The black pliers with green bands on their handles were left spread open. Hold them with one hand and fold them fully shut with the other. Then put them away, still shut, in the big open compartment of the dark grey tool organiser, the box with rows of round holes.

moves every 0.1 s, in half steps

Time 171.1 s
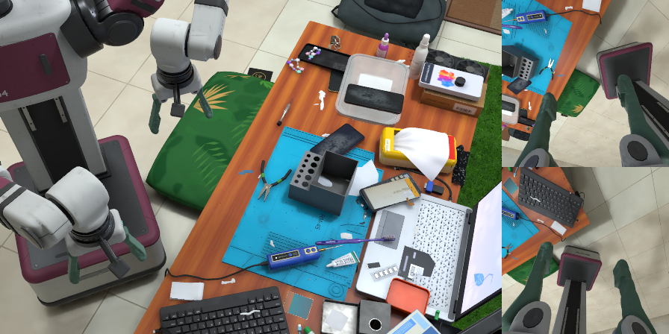C554 R445725359500600500407500463100e393688383 L471724440500600500407500463100e490638488

R500500500500500500460 L500500500500500500460
R502498499501498497460 L504506502502492499460
R504492499502498492460 L512514507503482501460
R509488499504496485500 L521526510506468501460
R512486499506494481460 L532538515508454502460
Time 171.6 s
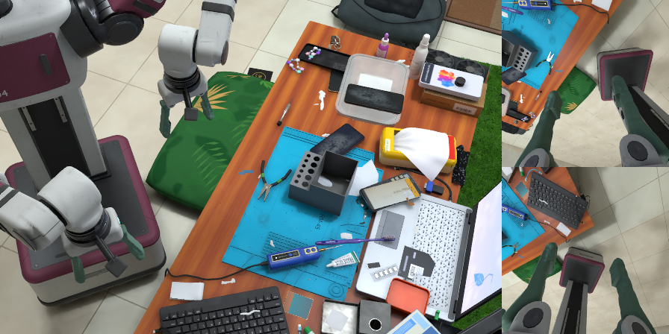C554 R447723359508600502409508460084e392689382 L474728442499600503416501446079e492640487

R512482499507492478460 L538544517510446500460
R512476499508492473460 L541548521509440499460
R511470502509490467460 L543552524508436497460
R507466507510488464465 L544552526508436497460
R503462512510488464500 L542550527508436497500
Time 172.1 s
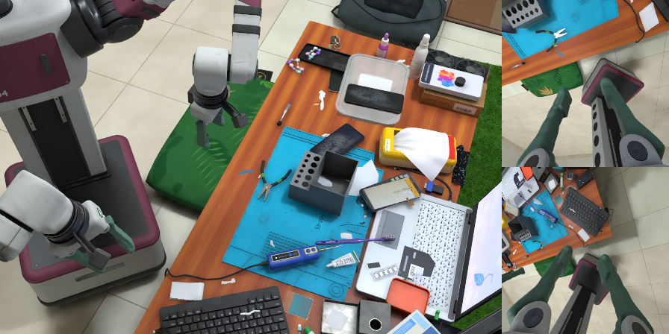C554 R450715360536593511419537454039e386695378 L486742448495599510460507409046e499651489

R497460514508486463500 L542550530507434495500
R491456518507486464500 L542550530504434495500
R485454525507486464500 L540550531504436495500
R481452530507484464500 L540548533503436493500
R475450531507484464500 L541546535503436493500
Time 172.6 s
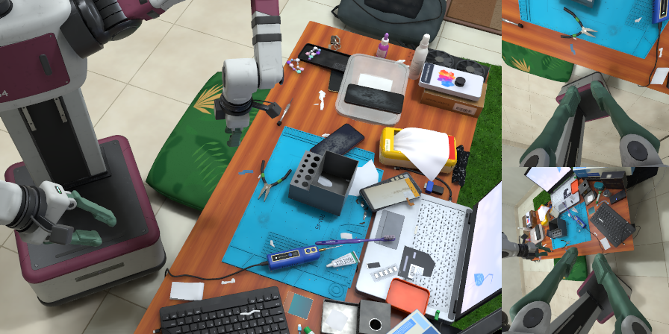C554 R446702366563574523444564447026e377704374 L497756457493599510522511403020e503663496

R472448534504484463500 L541546535501436494500
R470448537504484463500 L542544537500436493500e500524524
R468446539504484463500 L540542538500436493500e498514518
R465446538504484463500 L540540541499436491500e497516521
R467450537504486466500 L538540542499436491500e494526531
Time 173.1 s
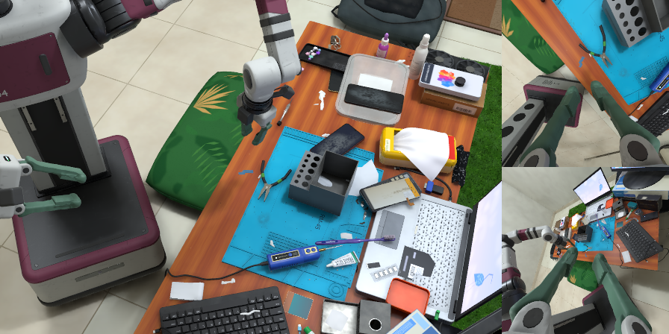C554 R437688376580549534477579443026e368711373 L509768467494600505575508434020e503670504

R470456535503488469500 L539538543497436492500e491534540
R474462530504490473500 L537534540496440491500
R478468525503492479500 L530530537497448492500
R482476520502492484500 L524522527498460494500
R487482513502494489500 L518514519498472494500
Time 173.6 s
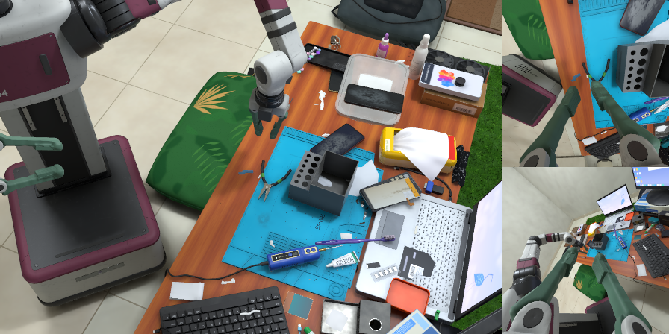C554 R431679383586531541497582443026e362715372 L517776477499600500597501477020e500679514

R493490507503496493500 L510508510499484496500
hold
hold
R500500500
R500506500 L500504500500500500500e502502499
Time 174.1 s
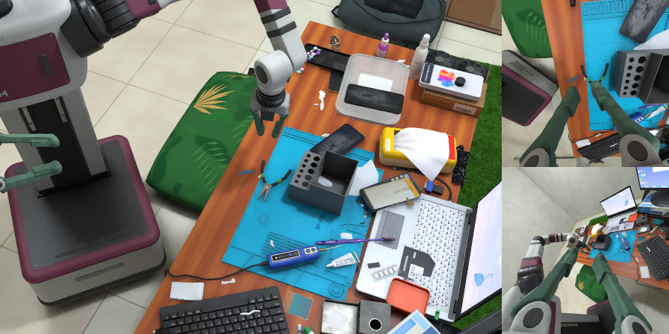C554 R430678384586529542500583444026e361716372 L518777478500600500598500482020e500680515

R500518500e500520500 L500518500e500516500
R500534500e498536501 L500536500e499536503
R500546500e498548501 L500548500e497554507
R500552500e498552504 L500552500e495564511
R500548500e498548504 L500548500e496558508
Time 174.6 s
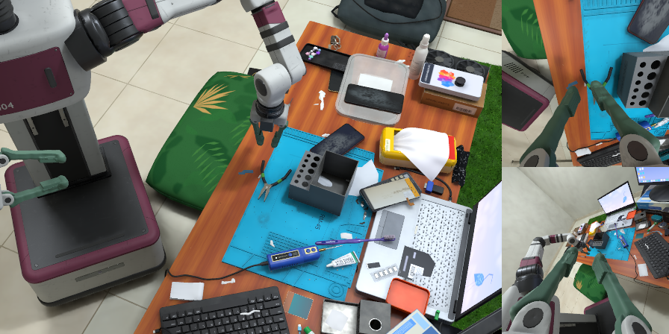C554 R430690384586529542500583444026e361726373 L518789478500600500598500482020e499691517

R500540500e500540500 L500540500e500540500
R500526500e501530494 L500526500e506510484
R499510498 Le506494484
hold
R498500501
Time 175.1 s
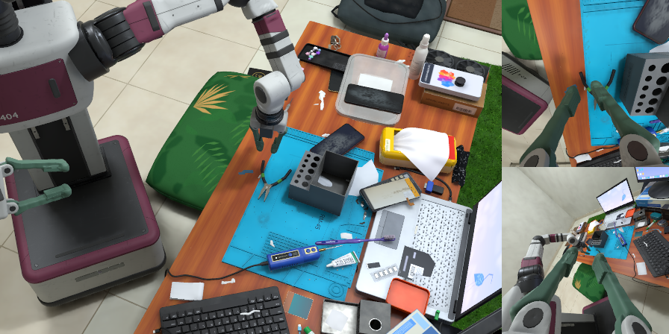C554 R430694384586529542500583444026e361731372 L518793478500600500598500482020e500695514

L500502500
L500502500
L498506501
L492524503500498500500
L487548502500496500500
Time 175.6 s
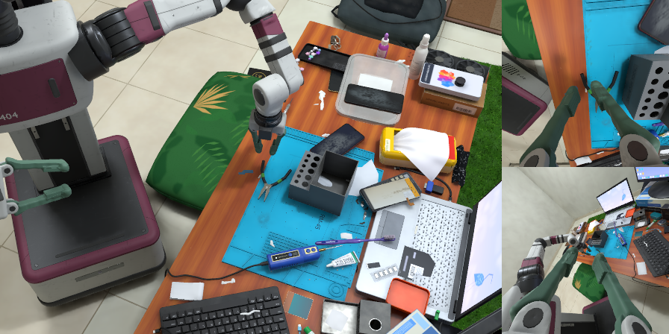C554 R430694384586529542500583444026e361732372 L517797478500600500598500483020e498700517

L487566502500496500500
L488570501
L493554500500498500500
L496536498500496500500
L491516497500486500500
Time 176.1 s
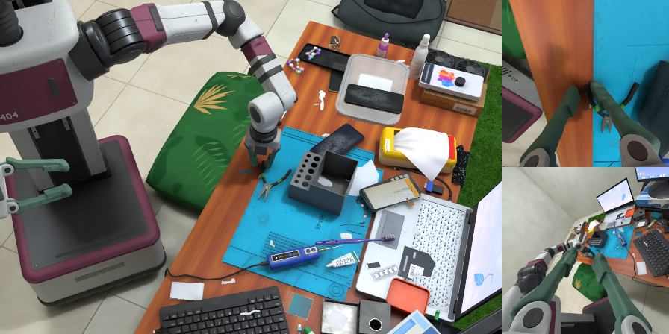C554 R430694384586529542500582443026e361732372 L515812478499600500599501487020e492723522

L483504497500474500500
L481500496500470500500
L482502495500474500500
L491506497500486500500
L496508498500496500500
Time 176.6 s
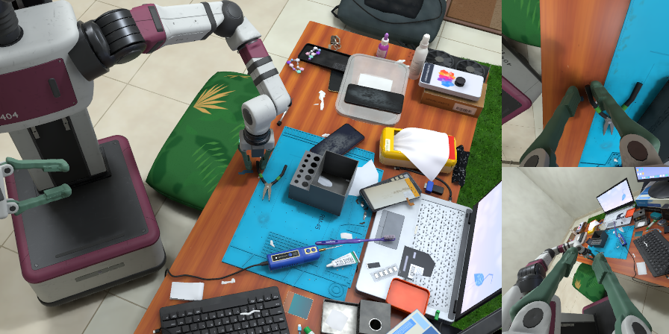C554 R430694384586529542500583444026e361732372 L511812477500600500600500507020e491724523

L500506500
L500504500
hold
hold
L500504500500500500490
L500504500500500500490
L500504500500500500490
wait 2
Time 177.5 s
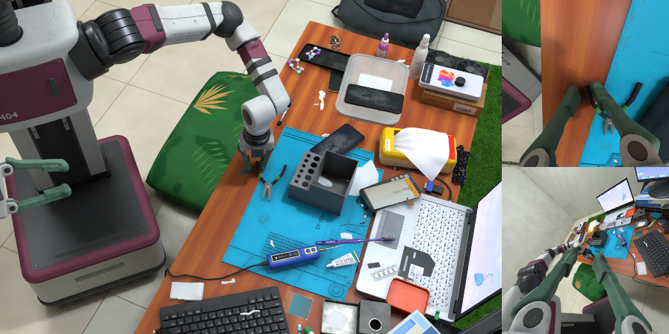C554 R430694384586529542500583444026e361732372 L511813477500600500600500507016e491725523

L500504500500500500484
L500502500
hold
hold
hold
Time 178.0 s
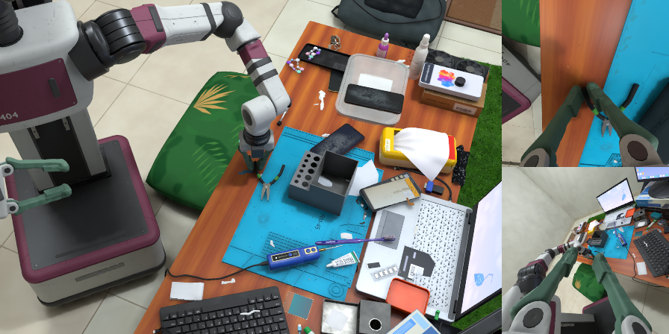C554 R430694384586529542500583444026e361732372 L511813477500600500600500507007e491725523

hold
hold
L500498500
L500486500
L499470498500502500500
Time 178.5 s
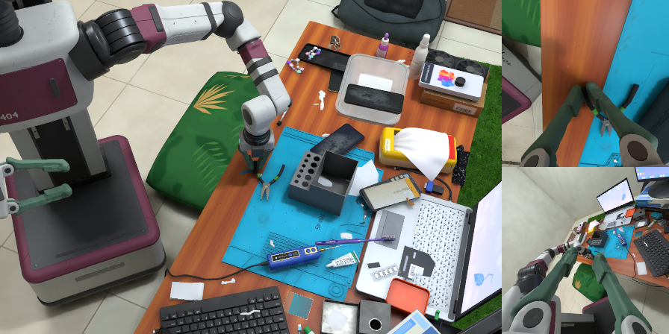C554 R430694384586529542500583444026e361732372 L511812477500600500600500507006e491723523

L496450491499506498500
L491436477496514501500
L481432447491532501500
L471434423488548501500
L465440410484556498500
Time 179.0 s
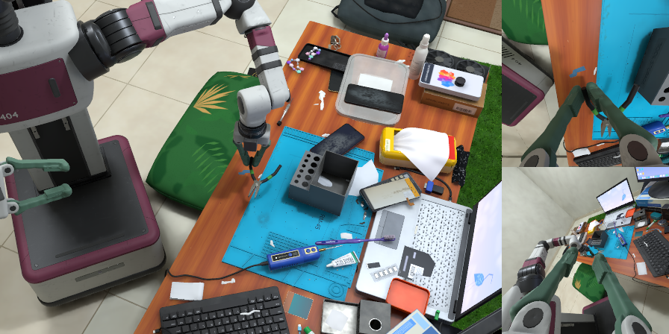C554 R430694384586529542500583444026e361732372 L507795467500600495599500484006e499706517

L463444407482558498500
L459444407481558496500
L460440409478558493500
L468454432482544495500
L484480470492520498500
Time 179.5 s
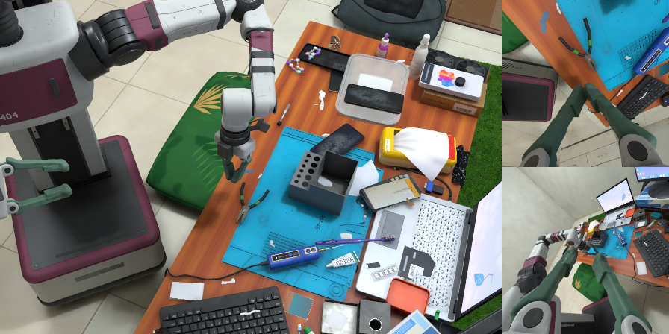C554 R430694384586529542500583444026e361732372 L496780443497598479578489438000e503703509

hold
hold
L505508511504490499520
L510518525510480500500
L516528538516472502500
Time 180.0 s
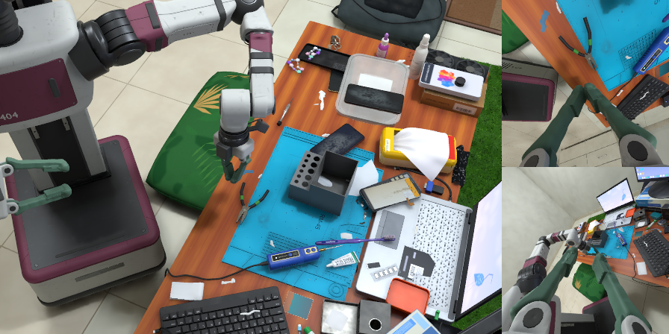C554 R430694384586529542500583444026e361732372 L497782445498598481581490442000e503704510

L520536547518464502500
L521536549521462503500
L520534547520464501500
L514526534514472500500
L509516523510482500500
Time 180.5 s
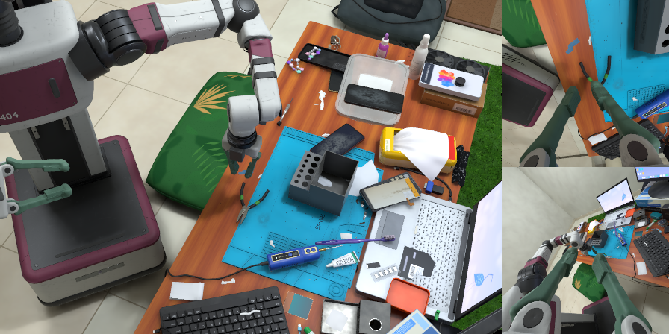C554 R430694384586529542500583444026e361732372 L502791457500600498595499470020e500713513

L505508511506490501500
L501502504
hold
hold
L499518503
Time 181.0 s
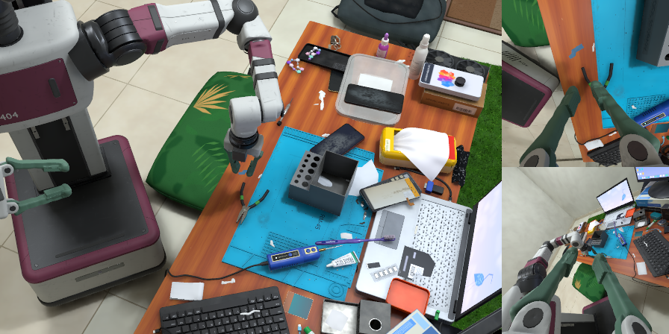C554 R430694384586529542500583444026e361732372 L503792459500600500597500474020e500714513

L500538507500498500500
L500556510500494500500
L498564511
L498562508499498498500
L499552503499498498500
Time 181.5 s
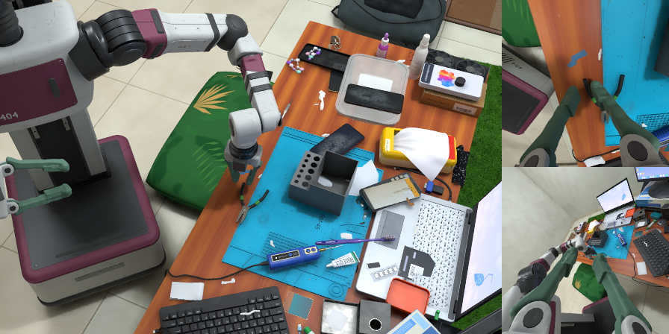C554 R430694384586529542500583443026e361732372 L503807461500600500597500477020e493731516

L500538500
L500526500
L500514500
hold
hold
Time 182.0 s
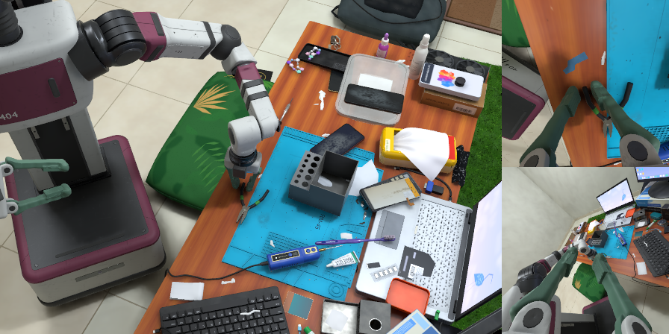C554 R430694384586529542500583443026e361732372 L503813461500600500597500477020e490737515

hold
L500504500500500500490
L500504500500500500490
L500504500500500500490
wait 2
L500504500500500500490
L500502500
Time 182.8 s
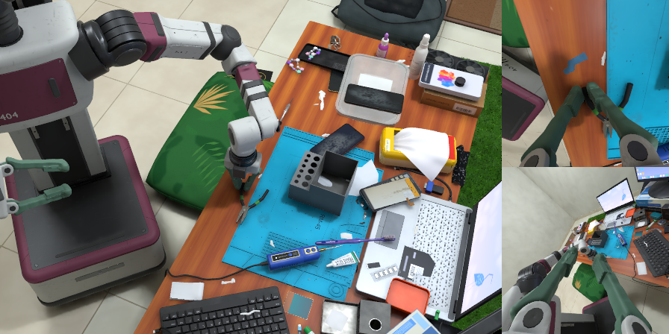C554 R430694384586529542500583444026e361732372 L503813461500600500597500477007e490737515

hold
L501500497500494500500
L500498493500484500500
L501498487500474500500
L500496486500470500500
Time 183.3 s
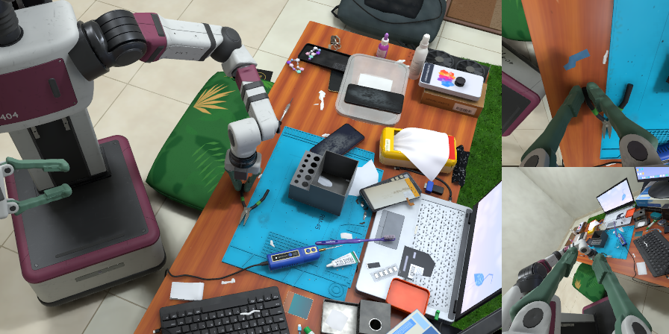C554 R430694384586529542500583444026e361732372 L503813460500600500599500489007e490738514

L500496486500472500500
L501496487500476500500
L500498493500482500500
hold
hold
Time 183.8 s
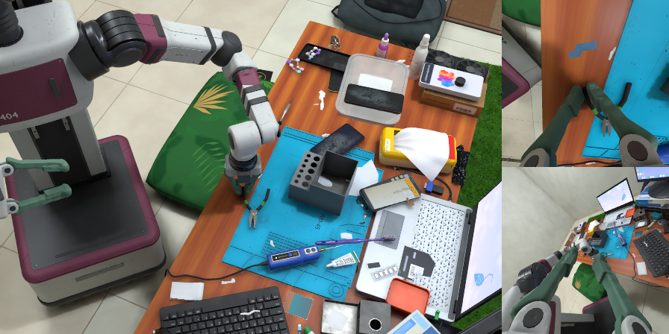C554 R430694384586529542500583443026e361732372 L503812457500600500600500508007e490739512

hold
L500500500500500500513
hold
hold
hold
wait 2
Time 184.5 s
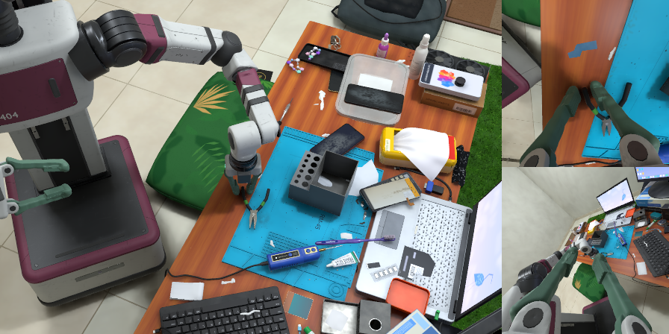C554 R430694384586529542500583444026e361732372 L503812457500600500600500508020e490739512

hold
hold
L500502500
L500506500
L499508498
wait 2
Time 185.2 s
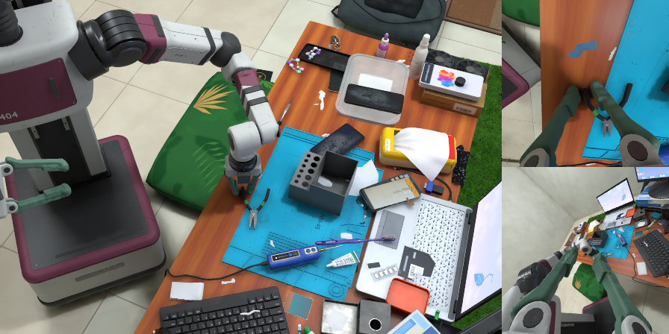C554 R430694384586529542500582443026e361732372 L503813457500600500600500508020e490740512

hold
L500504500500500500490
L500504500500500500490
L500504500500500500490
hold
L500504500500500500483
hold
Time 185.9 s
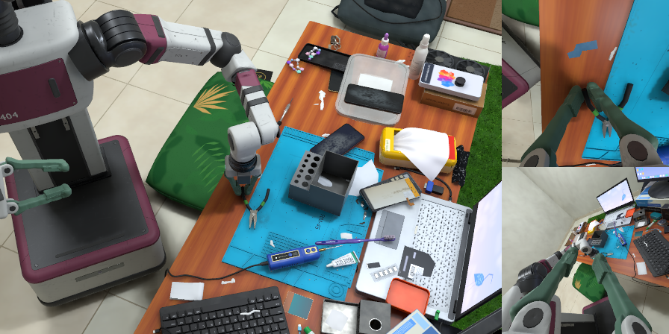C554 R430694384586529542500583444026e361732372 L503813457500600500600500507008e490740512

L500502500
hold
hold
hold
L500494500
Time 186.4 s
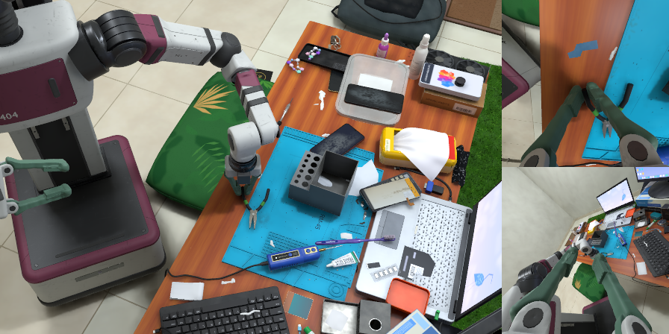C554 R430694384586529542500583443026e361732372 L502813457500600500600500508007e490740512

L500482500
L499462496498504501500
L496442491497508499500
L491430477493520497500
L482424456489538495500
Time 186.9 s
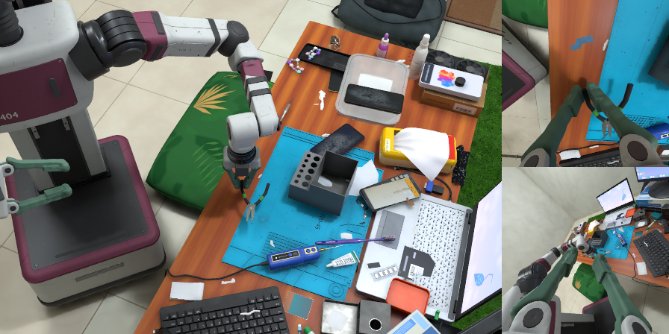C554 R430694384586529542500583444026e361732372 L502801454501600497600499500006e495730513

L474426440486552493500
L470434435483556492500
L469438434481558494500
L469436434480558492500
L468434435479558490500
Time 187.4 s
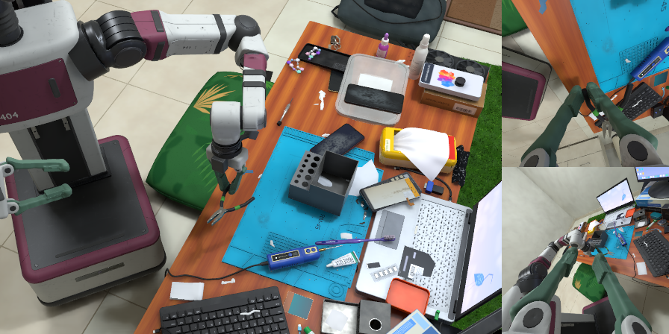C554 R430694384586529542500583444026e361732372 L494782437503598481586488450006e502722506

L466434436478556489500
L464434437477556487500
L463434438477556487500
L461432439477554487500
L461430442474554486500
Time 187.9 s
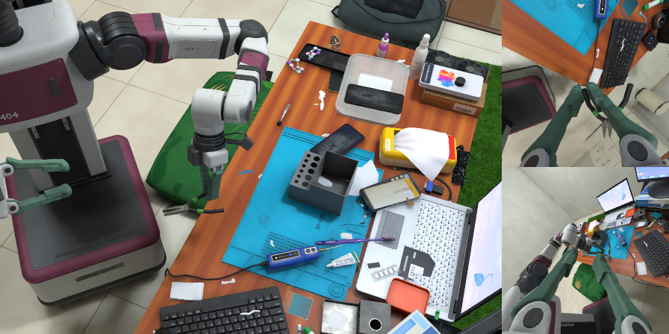C554 R430694384586529542500583444026e361732372 L484763420498592460546465418006e506719497

L459430443471554486500
L458430446471552486500
L457428447471552486500
L455426448470552484500
L455426451468550485500
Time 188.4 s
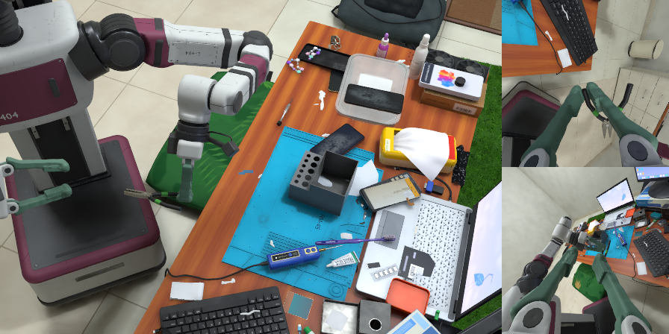C554 R430694384586529542500583444026e361732372 L472743406485579441496440420006e508719487

L454424454466550489500
L452422455464550490500
L451420456461548493500
L451426461463544499500
L457434466468536503500
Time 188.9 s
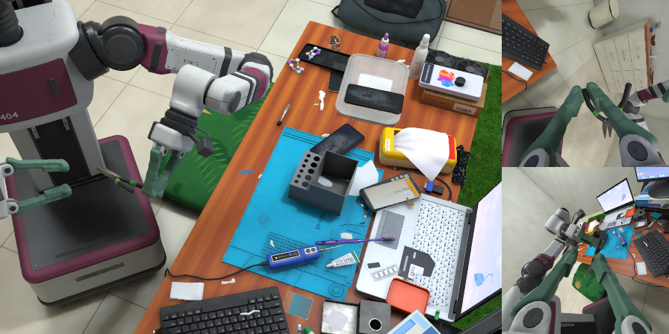C554 R430694384586529542500583444026e361732372 L459722394460559430461420454006e508723473

L466448475473528504500
L476464482481520504500
L486478490489512502500
hold
L497498499498500501500
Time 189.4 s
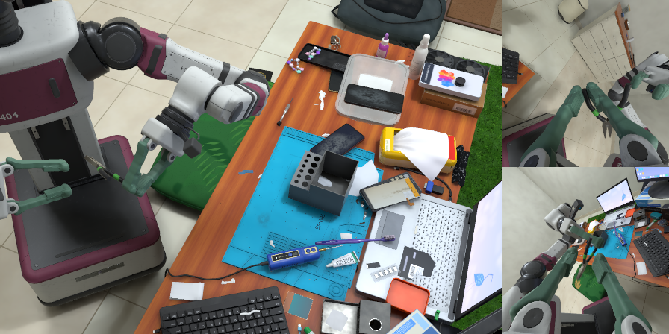C554 R430694384586529542500583444026e361732372 L453713390447548430457414474007e506727466

hold
hold
R519510506504502502500
R542518515508504504500
R553522522508504504500 L503500501
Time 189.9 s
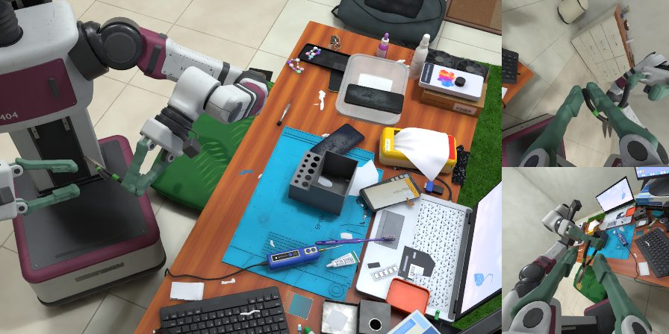C554 R435696385586529542498584446026e365733375 L453713390448547429457414474007e506727466

R555522523507502503500
R545518520
R529512514
R514504507
R504500502
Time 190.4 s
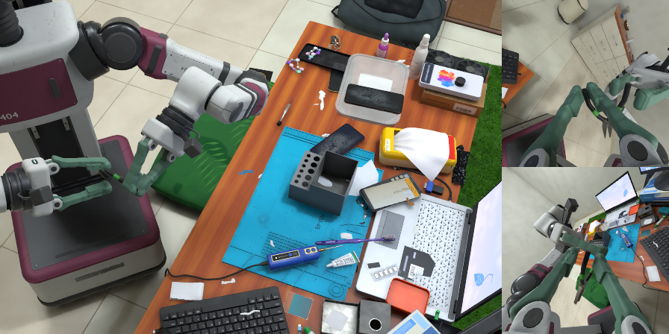C554 R445700390586529542496586449026e374737381 L453714390447547429457413474007e506727466

hold
hold
hold
R500500500500500500481
hold
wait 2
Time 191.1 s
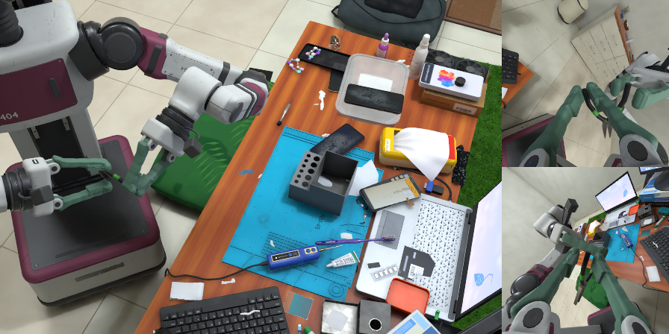C554 R445700390586529542496586449018e374737381 L453714390447547429457413474007e506727466

hold
hold
R500500500501500502500
R503502501503498505500
R504504499506494508500
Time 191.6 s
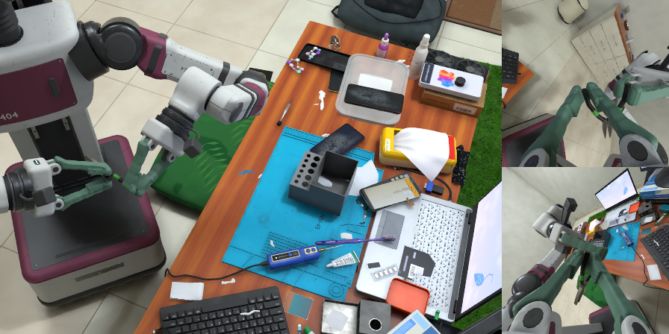C554 R446701390585530544495586450007e375736381 L453713390447547429457413474006e506727466

R507508500509490513500
R508510502510490515500
R508508502509492513500
R506506501508492512500
R506506501507494510500
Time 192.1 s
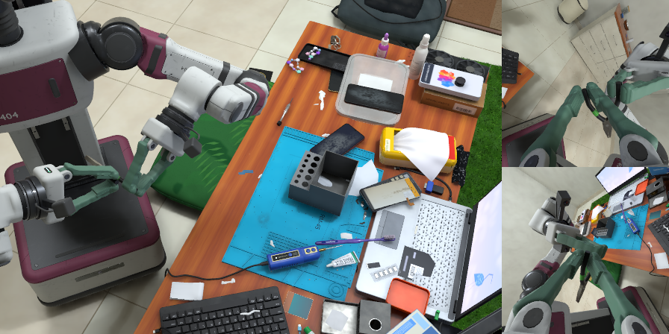C554 R448703390576536554488589457007e378732380 L453714390447547429457413474006e506727466

R503504501505496507500
R503502501
R500502500
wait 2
R500502500499500503515
hold
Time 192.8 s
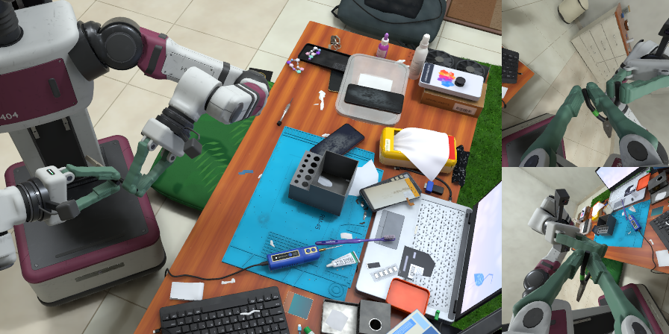C554 R448703390575537555487590458007e378731380 L453714390447547429457414474006e506727466

hold
hold
hold
hold
R491494494 L502502503
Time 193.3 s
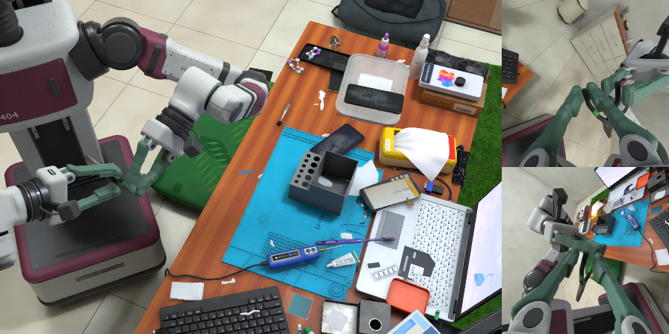C554 R448704390574538555486590458022e378730380 L453713390447547429457413474006e506727466

R476486482 L510506508
R467482476 L522512514503498498500
R467484476 L536520517505494494500
R476488482 L550528517508490487500
L563534518512484482500
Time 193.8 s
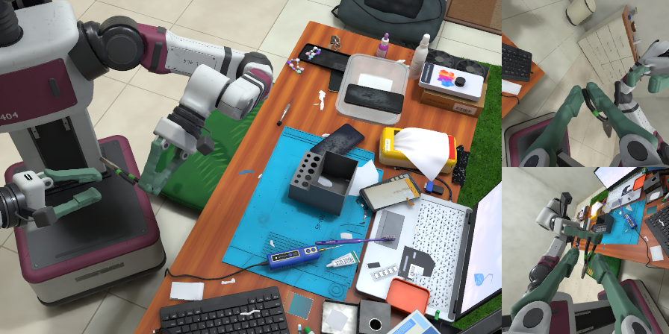C554 R441700384574538555486589458022e373727375 L461718393453552429454417469006e508721477

L570538518515480480500
L574540520518478476500
R500500500 L577542520518478476500
L579542524518478476500
L580540525518478476500
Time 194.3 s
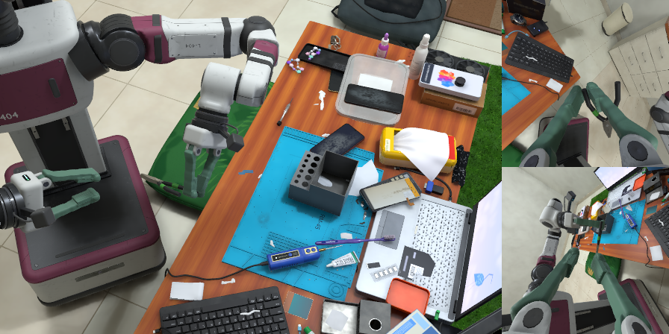C554 R441700384574538555486590458022e373727375 L481729398480570431446434448006e509708490

L580536528518478476500
L578534529516478477500
L576534530514480478500
L572532531515482480500
L569528530514484481500
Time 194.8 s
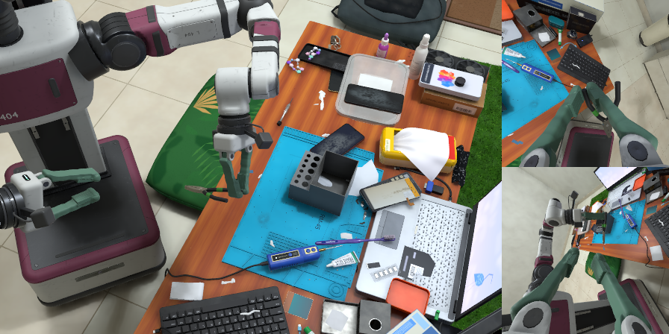C554 R441700384574538555486590458022e373727375 L503739406509580441446454430006e507697497

L567526531512484482500
L565524531512484482500
L562522530510486483500
L560522532509486484500
L557520531509488484500
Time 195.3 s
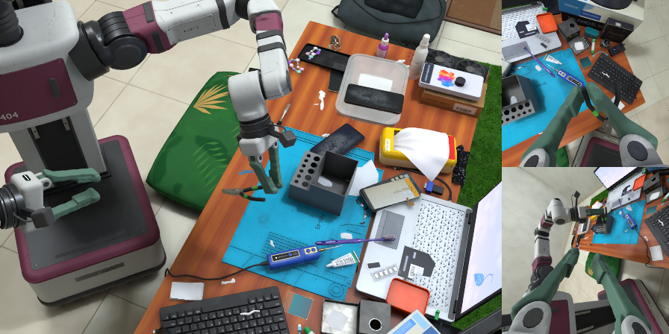C554 R441700384574538555486590458022e373727375 L521746414529583452450470419006e506691499

L556518532509488484500
L553518532507488486500
L551516533507490486500
L549514532508490487500
L547514531507490488500
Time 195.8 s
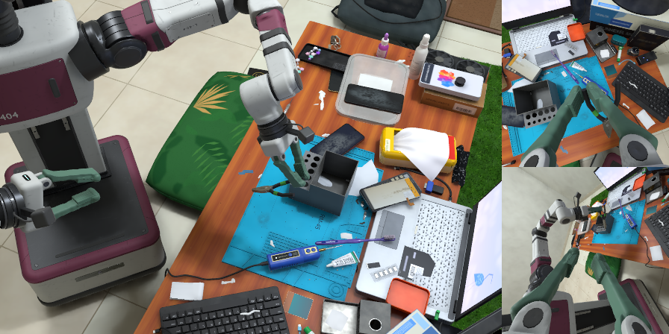C554 R441700384574538555486590458022e373727375 L536751422545580461455483412006e505689500

L549516532505490487500
L547514533505492487500
L545512534505492489500
L545510534505492489500
L545510534504492488500
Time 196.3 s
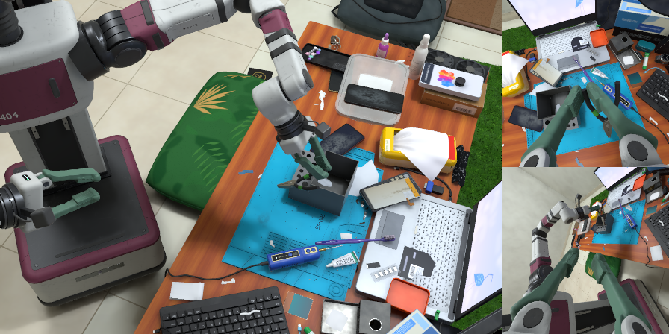C554 R441700384574538555486590458022e373727375 L549755431557576469461492408006e504689501

L544510536504492488500
L544510536504492488500
L545510537504492488500
L543508538504492488500
L540506538502494489500
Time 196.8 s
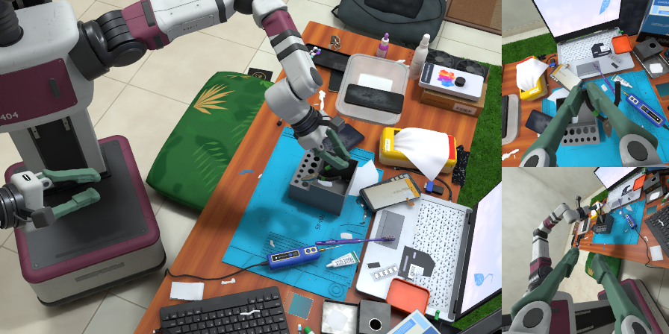C554 R441700384574538555486590458022e373727375 L562758441567570476467499406006e504691503

L540506538502494489500
L540506538502494489500
L538508537502494489500
L534506535502496489500
L526502528502496492500
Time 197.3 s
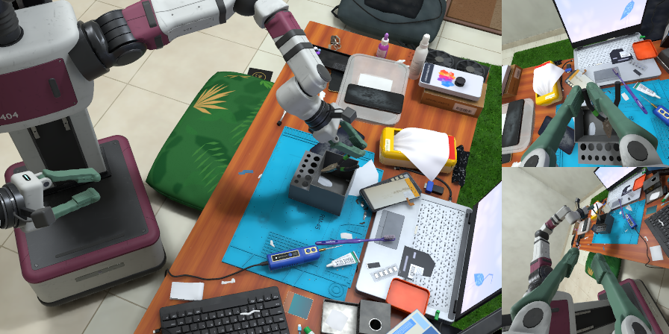C554 R441700384574538555486590458022e373727375 L573760452575563480472504404006e504693505

L518502519501496494500
L511500512
hold
hold
hold
hold
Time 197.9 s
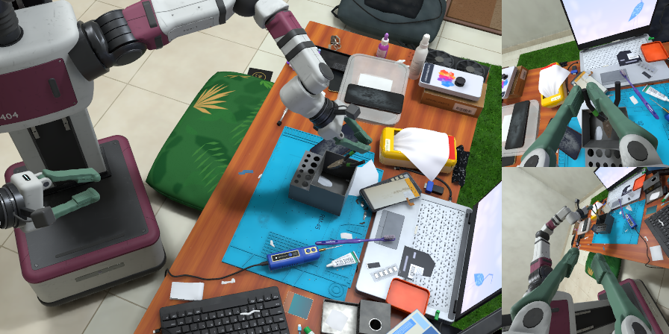C554 R441700384574538555486590458022e373727375 L575761454577561482474505404006e504694505

L497518502496506501500
L495538506491512501500
L491560508489516502500
L490574510489516502500
L488574508491510501500
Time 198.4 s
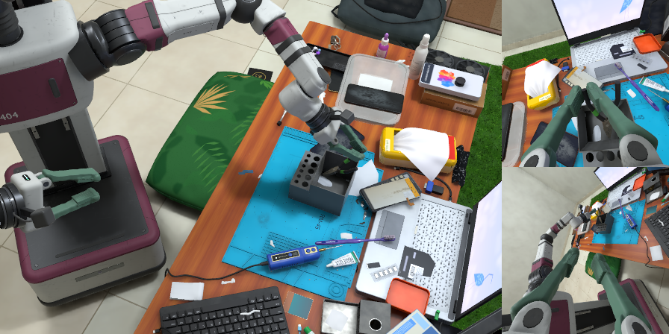C554 R441700384574538555486590458022e373727375 L574773456574560470464498407006e502705511

L486566505
L488552503
L491536504
L494526502
L494522502
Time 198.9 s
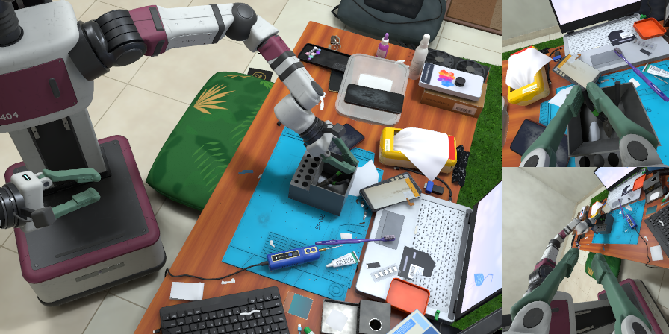C554 R441700384574538555486589458022e373727375 L571786457573560468462496407006e499719513

hold
L500502500
hold
hold
hold
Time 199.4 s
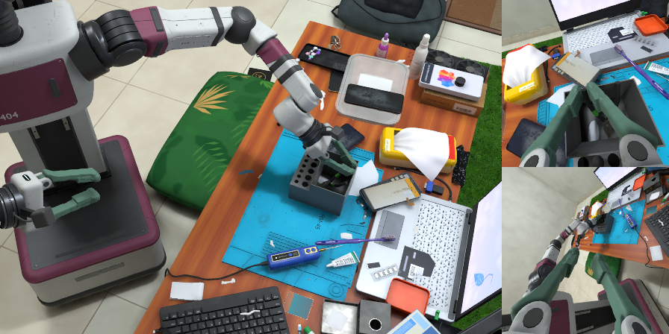C554 R441700384574538555486590458022e373727375 L571788457573560468462496407006e499721513

L498500501500502500515
hold
L500498500500500500500
hold
hold
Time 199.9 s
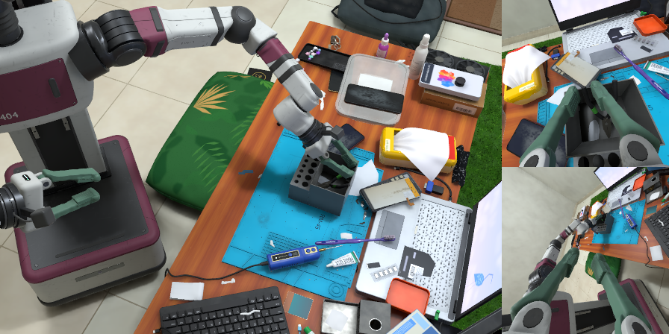C554 R441700384574538555486590458022e373727375 L571788457573560467462496408022e499721513

hold
L498498501
L495488503502498499500
L489476505503496498500
L486466507504494499500
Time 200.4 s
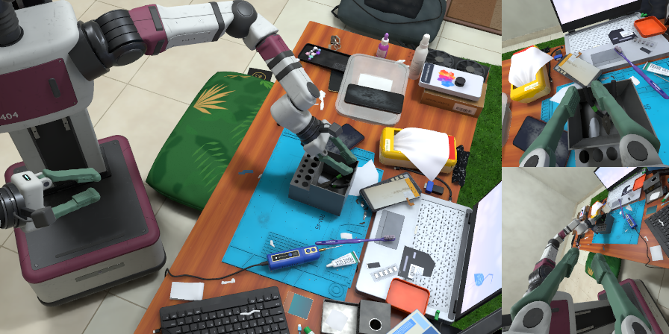C554 R441700384574538555486590458022e373727375 L569784458574560469463498407022e499717514

L482458510504492499500
L476442514506490498500
L470432516508490497500
L472442512506490498500
L480460509504492499500
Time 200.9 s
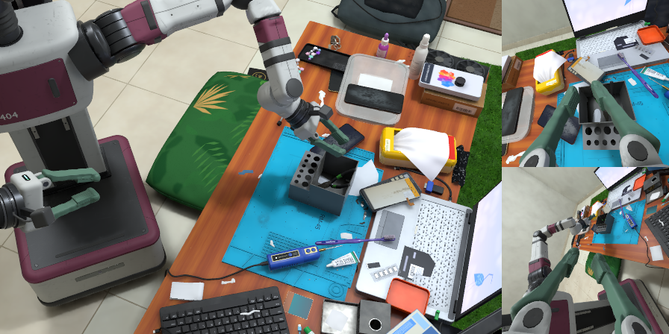C554 R441700384574537555486590458022e373727375 L563770461578559479471503404022e503691507

L491480504
L497492502503498501500
L499498503
hold
hold
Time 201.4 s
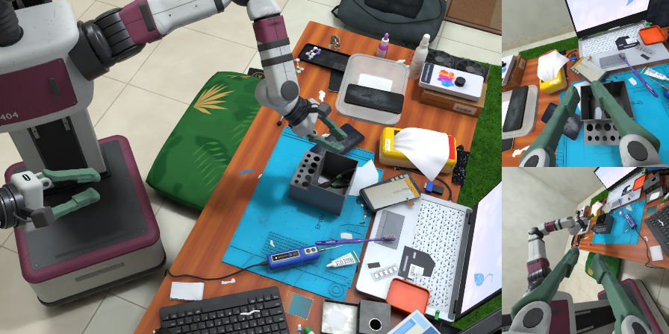C554 R441700384574538555486590458022e373727375 L562768462578560481472505404022e503684502

hold
hold
hold
hold
hold
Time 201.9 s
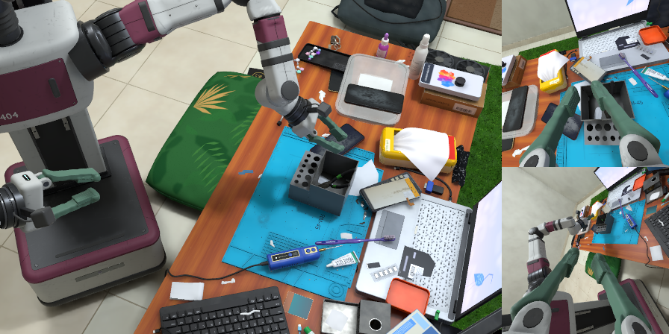C554 R441700384574538555486590458022e373727375 L562768462578560481472505404022e503684502

hold
hold
hold
hold
hold
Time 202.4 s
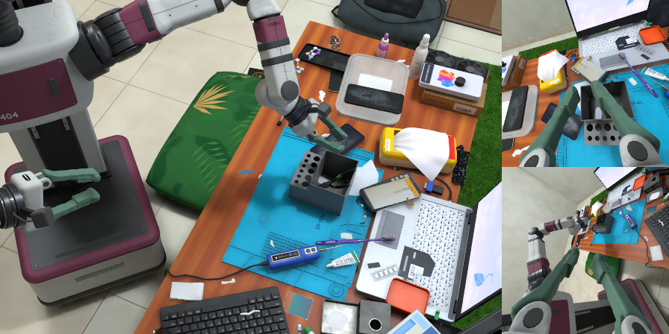C554 R441700384574538555486590458022e373727375 L562768462578560481472505404022e503684502

done
